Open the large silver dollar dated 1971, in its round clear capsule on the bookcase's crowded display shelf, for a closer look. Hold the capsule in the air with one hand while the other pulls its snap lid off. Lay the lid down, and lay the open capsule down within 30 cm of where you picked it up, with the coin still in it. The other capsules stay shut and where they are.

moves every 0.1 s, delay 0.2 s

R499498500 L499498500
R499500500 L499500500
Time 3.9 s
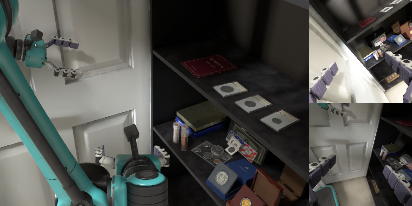C534 R487639404481540590598514514116e448536343 L445625494589532532523530407116e357529426

R499505500e501507500 L499505499e501507502
R499512499e501514500 L499512499e501514501
R499519499e501522500 L499520500e501522501
R499525499e502527500 L499526500e502527503
R499530500e506531501 L498530500e504530507
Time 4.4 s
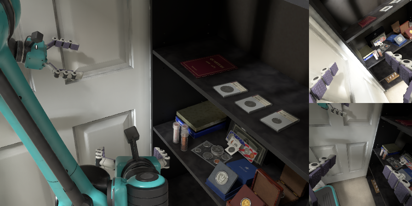C534 R488641404481540590598514514116e449538343 L445627494589532532523530407116e357531426

R499531500e506531501 L498530500e504530506
R499529500e505530501 L499528500e503529504
R499526499e501528500 L499526499e501528502
R498525499e500527500 L499526499e501528501
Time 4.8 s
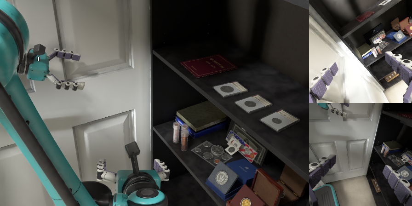C534 R488651404481540590598514514116e450547343 L445637494589532532523530407116e358540427

R499525499e500527501 L498525499e501527502
R499525500e501527501 L499525500e501527502
R499525500e501527501 L499525500e501527501
R499526500e501527501 L499526500e501528502
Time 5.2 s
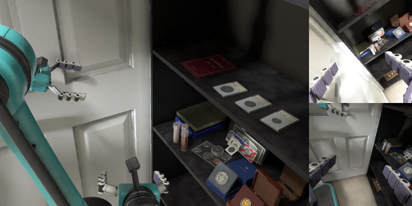C534 R487660404481539590598514514116e450556343 L445647494589532532523530407116e358549428

R499524500e500526501 L499525500e501527501
R499523500e500526500 L499524500e500526500
R499524500e499526500 L499524500e500526500
R499524499e500526500 L499523499e500526500
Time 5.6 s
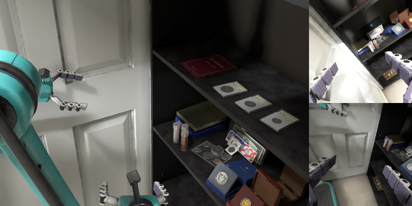C534 R488669404481540590598514514116e451565344 L445656494589532532523530407116e359558428

R499521499e496524500 L499520499e497525496
R499514499e492519500 L499514499e495520493
hold
hold
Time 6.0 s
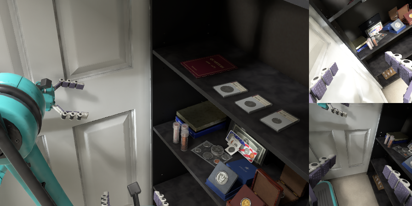C534 R488678404481540590598514514116e450574343 L445664494589532532523530407116e358567427

hold
L499500500
hold
R499499500
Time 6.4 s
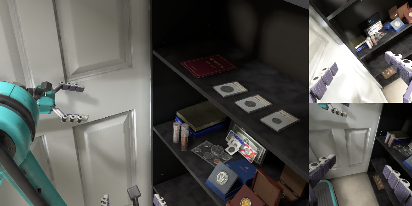C534 R487679404481540590598514514116e448576343 L445666494589532532523530407116e357570425

R499499500500500500460 L499499500500500500460
R501500502500500500460 L504500499503502502460
R505502504501499499460 L511503497508505506460
R510505507502499499460 L522506495514510511460
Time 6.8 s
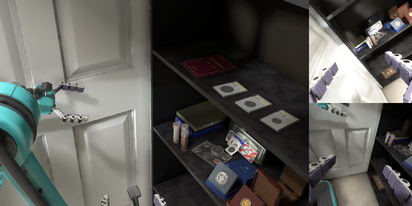C534 R488680404481540590598514514114e448576343 L445666494589532532523530407115e357570426

R515507510503498499472 L531509493520513515469
R518509512503498499500 L538512491524517518500
R520510513503497499500 L542513490528519520500
R521511514504497498500 L543514489529520521500
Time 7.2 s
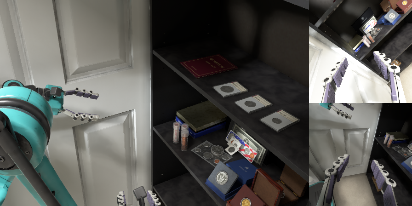C534 R491682406480538590598513516058e452579344 L453669492588539528507548412061e359570426

R522510514504497498500 L544514489530521521500
R522511515504498498500 L545513489530522521500
R521510515504498499500 L545513490530522520500
R521510515504498499500 L544513490530523519500
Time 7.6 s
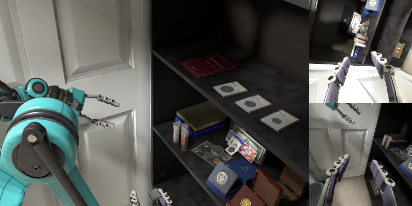C534 R499686411477534591597510520058e461585347 L468674489583551524474572435058e365571426

R521510514504498499500 L544514490530523519500
R521511514504498498500 L544514490530524518500
R521510515504498498500 L544513490531524518500
R522510515503498498500 L544513490531524517500
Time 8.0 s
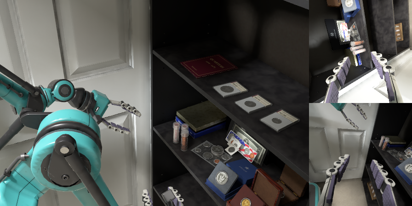C534 R506690416475530592597508523058e469592350 L484679486576562522444578474058e373574427

R522510515503498499500 L544513490530524517500
R521510515504497499500 L544513491530524517500
R521511515504497499500 L544513491530524517500
R521511515504498499500 L544513491531524516500
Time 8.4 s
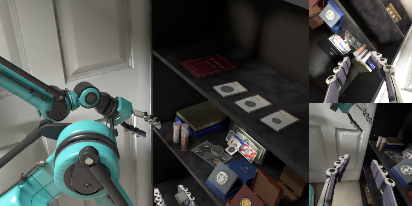C534 R514694421473527593596506526058e475599352 L499684482569568525427566519058e383579427

R521510514504498499500 L545512490531524516500
R521510514504498499500 L544513491530524515500
R521510515504498498500 L544513492529523515500
R521510515504498498500 L544515496526520513500
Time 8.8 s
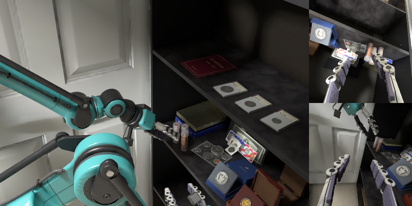C534 R522698426470523593595504530058e480608355 L515689479563571532428537559058e395586426

R520509514503498499500 L544516502522517511500
R518508512503499499500 L543518510515512507500
R514506510503499499500 L542520517509507504500
R509504507 L540521522
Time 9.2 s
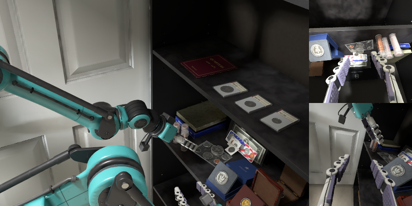C534 R529702431468519593595501532058e484617358 L530695479560570538441506581058e406596425

R504501504 L538521524502501500500
L533518522
R499498500500500500500 L527515519
R499498500 L518510513
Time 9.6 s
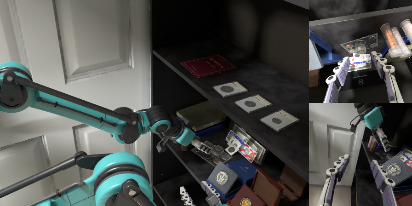C534 R533704434467517593594500533058e487622359 L544703486559570540445499583058e416611429

L509504508
hold
L499498501
hold
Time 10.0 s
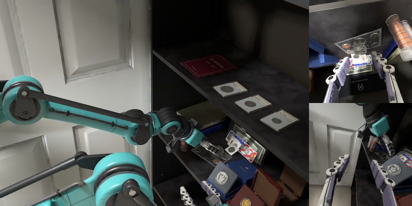C534 R533704434467517593594500533058e487622359 L551707490560570540445499583058e420622431

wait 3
R498497500 L498497500
R498496500 L498496500
hold
hold
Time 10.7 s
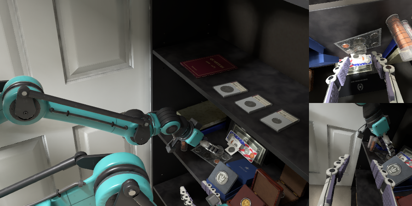C534 R533704434467517593594500533058e487622359 L551707490560569540445500583058e420622432

hold
L503500503
L508502505
L513506509
L517508510
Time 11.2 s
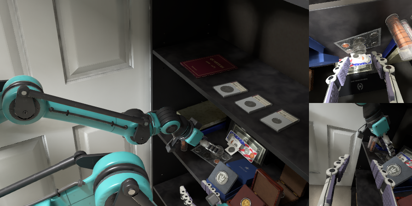C534 R532703434467517593594500533058e486622359 L551706490560569540445500583058e420622432

L517509510
L514508509
L509507506
L505505504
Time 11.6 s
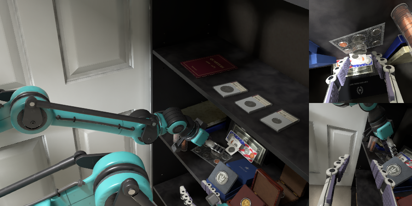C534 R532703434467517593594500533058e486621359 L556709493560570540445500583058e423632433

hold
hold
hold
hold
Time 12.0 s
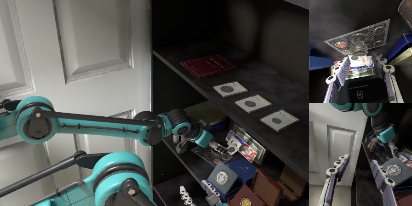C534 R532703434467517593594500533058e486621359 L559712495560569540445500583058e424639434

L499499500
L499499500500500500460
L499499500500500500460
L499498500500500500460
L499498500500500500460
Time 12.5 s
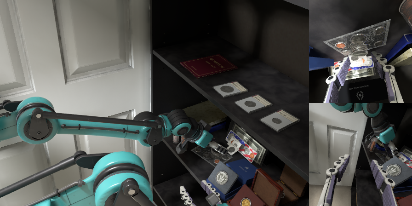C534 R532703434467517593594500533058e486621359 L559712495560569540445500583058e424639434

L499498500500500500490
L499498500500500500490
L498497499500500500490
L496495498
L493492496
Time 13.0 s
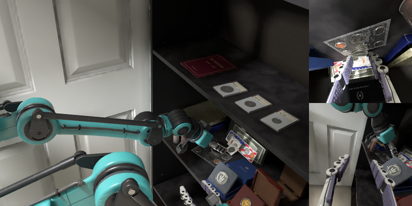C534 R532703434467517593594500533058e486621359 L559712495560570540445500583042e425640434

L487486492
L480481487
L470476481
L463473476
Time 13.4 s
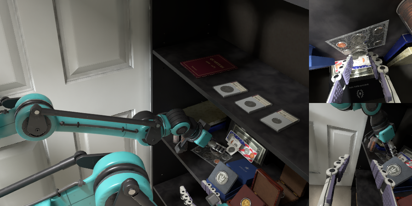C534 R533703434467517593594500533058e486622359 L558711494560569540445500583042e424635433

L458473472499501500500
L457474468499503500500
L460479462500507500500
L464484456500510500500
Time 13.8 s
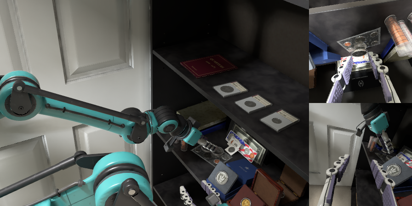C534 R532703434467517593594500533058e486622359 L547703487560569540445500584042e418616430

L469491451500514501500
L474496447499517501500
L477499447499519501500
L480501449500519500500
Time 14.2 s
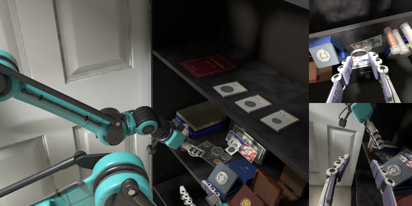C534 R532703434467517593594500533058e486622359 L535697473564569534454500589042e409600425

R497499505 L484501456500517500500
R495500510 L487500465500513500500
R493502517 L492499478499509500500
R492503522
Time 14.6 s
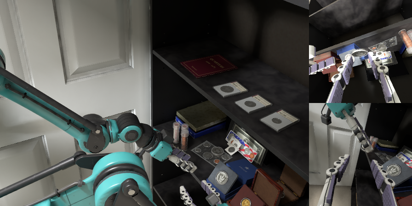C534 R532703434467517593594500533058e486622359 L528698456569569520473499596042e405594421

R491504525
R490504526
R491503522
R492502518
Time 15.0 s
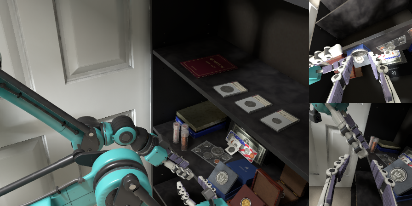C534 R530705441467517593594500533058e486623363 L526698451571569514480500598042e404592420

R495500511
hold
hold
hold
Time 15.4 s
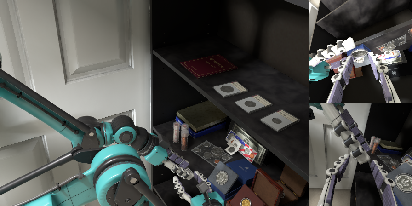C534 R528706447467517593594500533058e485624367 L526698451571569514481500598042e404592420

hold
R498497501500500500460
R498497501500500500460
R498497501500500500460
R499498501500500500460
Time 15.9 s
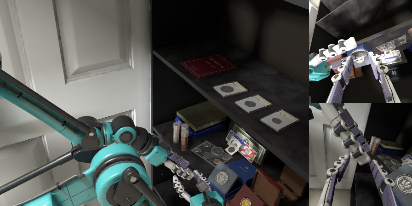C534 R528706448467517593594500533051e485624367 L526698451571569514481500598042e404592420

R499498500500500500490
R499498500500500500490 L499498499
R499498500500500500490 L499496499
L499494499
L499493499
L498491500
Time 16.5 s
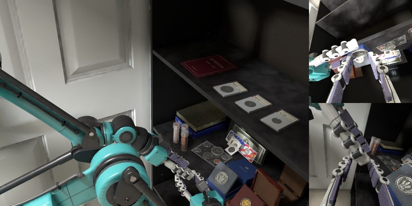C534 R528706448467517593594500533042e485623367 L526698451571569514480500598042e404592420

L498489500
L498487500
L498487500
L499486500
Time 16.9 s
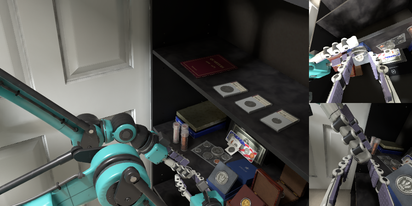C534 R528706448467517593594500533042e485624367 L526696450571569514481500598042e402591420

L499487500
L499490500
hold
hold
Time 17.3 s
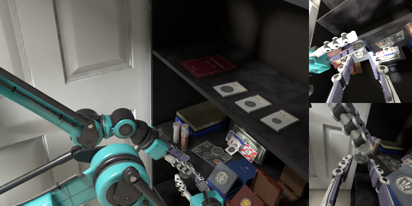C534 R528706448467517593594500533042e485623367 L526692450571569514481500598042e401589419

hold
L496498508
L493499517500499500500
L492502529500498500500
L493506538500496500500
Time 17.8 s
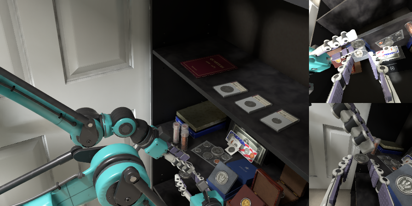C534 R528706448467517593594500533042e485623367 L526691451571569514481500598042e400589420

L499512543500492500500
L504517546501489500500
L509522545501487500500
L513526543501486500500
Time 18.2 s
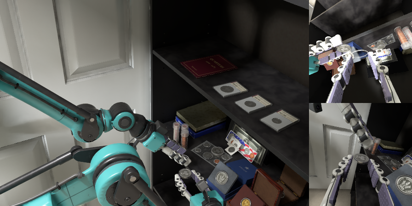C534 R528706448467517593594500533042e485623367 L524693462570569517476501597042e401591424

L515529537500488500500
L517530530500490500500
L517529522
L516527515
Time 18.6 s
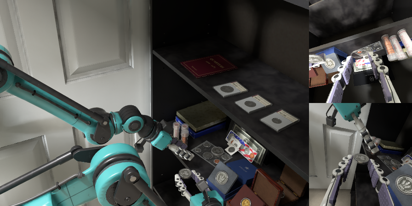C534 R528706448467517593594500533042e485623367 L529702477567569527462500593042e408600429

L512523509
L508518505500499500500
L504511503
L502506501500500500510
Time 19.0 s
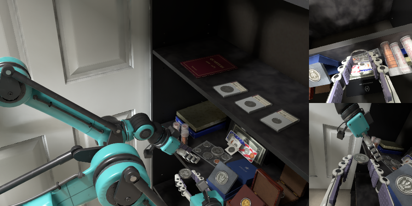C534 R528706448467517593594500533042e485623367 L534712483565570530458500591042e414610432

L500502500
hold
hold
hold
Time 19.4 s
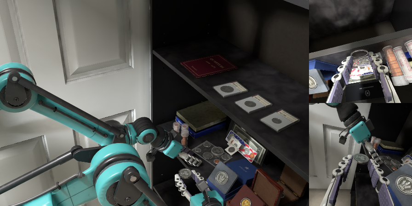C534 R528706448467517593594500533042e485623367 L536716484565570531457500590042e416614433

hold
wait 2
L497493499
L494486498
L488477494
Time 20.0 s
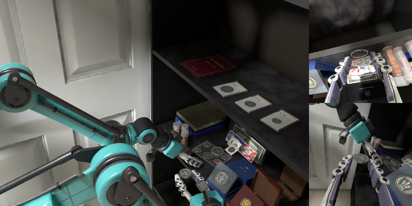C534 R528706448467517593594500533042e485623367 L536716484565570531458500591052e416614433

L482469489500501500500
L477464482499504502500
L474461475498508504500
L476463468498512506500
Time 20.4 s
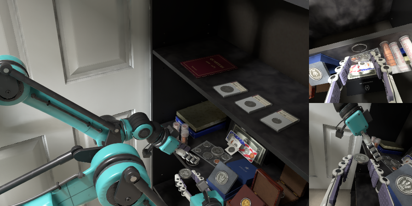C534 R528706448467517593594500533042e485623367 L532709481565570530458500591052e413608431

L479466463498514508500
L486472459498514508500
L493479458497513507506
L500487457498509504500
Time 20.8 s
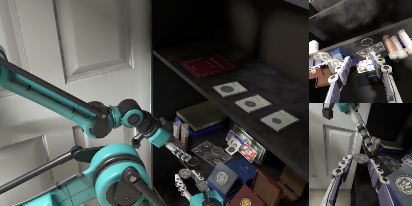C534 R528706448467517593594500533042e485624367 L524697471563575520470499595052e404595427

L506494459499505502500
L508501465
L507505473
L504509483
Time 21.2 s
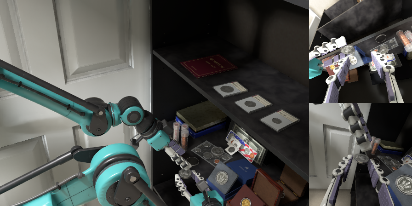C534 R528706448467517593594500533042e485624367 L525693456561579513480500598058e401590422

L502510492
L500510496
L499508499
hold
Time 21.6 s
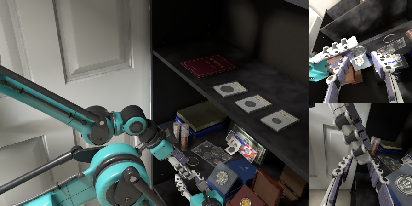C534 R528706448467517593594500533042e485623367 L527697451561579513480499598058e403592420

L499501500
hold
hold
L499498500500500500460
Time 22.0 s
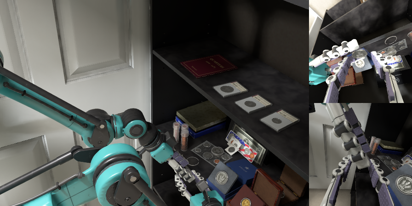C534 R528706448467517593594500533042e485623367 L527699451561579513480500598058e404593420

L499498500500500500460
L498498500500500500460
L498498500500500500460
L499498499499500500460
L499498499499500500490
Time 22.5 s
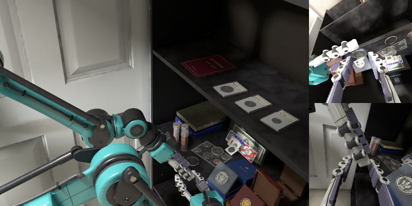C534 R528706448467517593594500533042e485623367 L527699451560579513480500598042e405593420

L499498500499500500490
L499498500500500500490
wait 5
R499498500500500499527
hold
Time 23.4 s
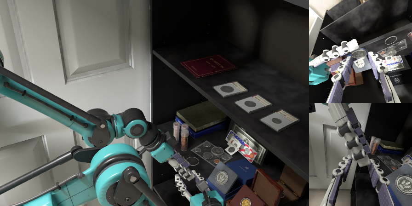C534 R528706448467517593594500533042e485623367 L527699451560579513480500598042e405593420

hold
R498498500500500500500
hold
L498498500
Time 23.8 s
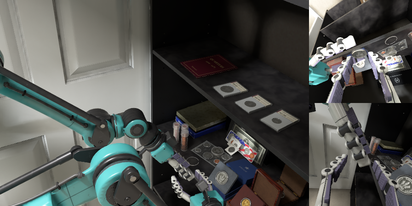C534 R528706448467517593594500533069e485623367 L527699451560579512480500598042e405593420

R500498498 L497497502
R502497493 L496494507
R504496486 L495493515
R506494480 L495492524500499500500
R507493476 L500496532500497500500
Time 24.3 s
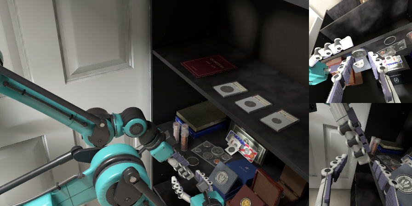C534 R528706447467517593594500533069e485623367 L526698452560579512480500598042e404593420

R508493474 L509501536500494500500
R507494476 L520508536500491499500
R507495479 L530513535500488499500
R504495486 L536518531500487499500
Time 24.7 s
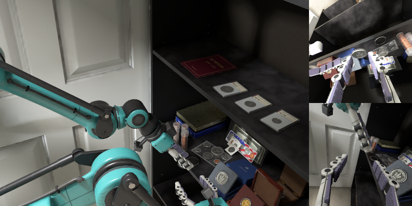C534 R531704439467517593594500533069e486622363 L528698462559579515476500597042e404594424

R502496492 L536522526501489500500
L532525520501492500500
L526527515501495499500
L520526510
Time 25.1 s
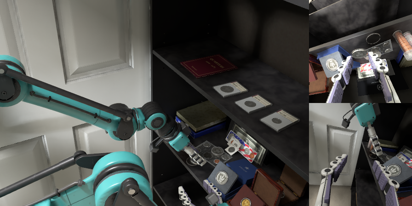C534 R533703434467517593594500533069e486622359 L539705473557579522463500593042e413606428

L514522506500499499500
L508516504
L503510502
L500505501500500500510
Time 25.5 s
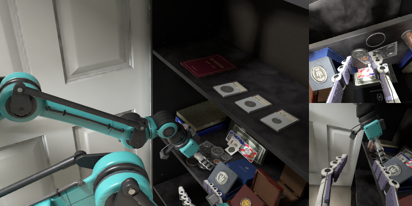C534 R533703434467517593594500533069e486621359 L547714476557579525460500592042e419619430

hold
hold
hold
hold
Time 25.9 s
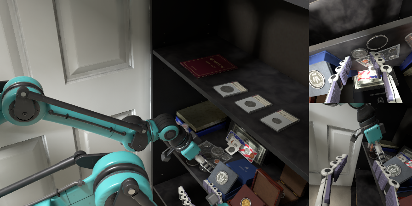C534 R533703434467517593594500533069e486622359 L547716477557579525460500592052e421622430

hold
L498495499
L495490499
L489484498
L481478497
L471472496
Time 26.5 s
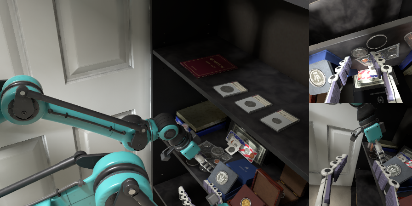C534 R533703434467517593594500533069e486622359 L547715476557579525460500592052e420621430

L463468495
L458466494
L457467494
L462471495
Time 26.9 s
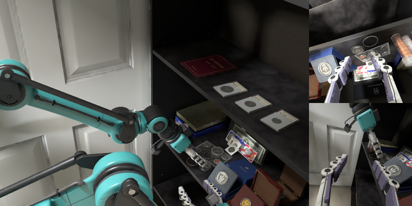C534 R533703434467517593594500533069e486622359 L537706475557579525460500592052e415609429

L468477497
L480485498
hold
hold
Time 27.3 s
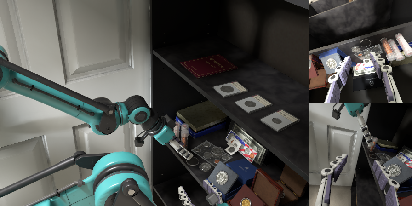C534 R533703434467517593594500533069e486622359 L525697473557579525460500592052e405596427

hold
hold
L498498500
hold
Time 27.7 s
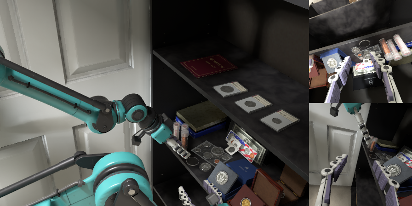C534 R533703434467517593594500533069e486622359 L524696473557579525460500592052e404594426

hold
hold
hold
hold
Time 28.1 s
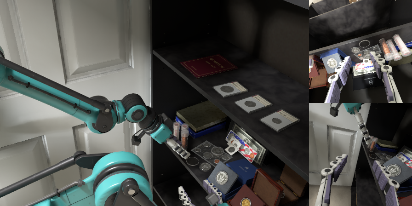C534 R533703434467517593594500533069e486622359 L524696473557579525460500592052e404594426

hold
hold
hold
hold
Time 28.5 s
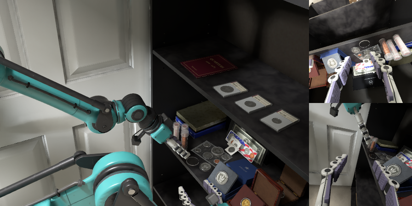C534 R533703434467517593594500533069e486622359 L524696473557579525460500592052e404594426

done
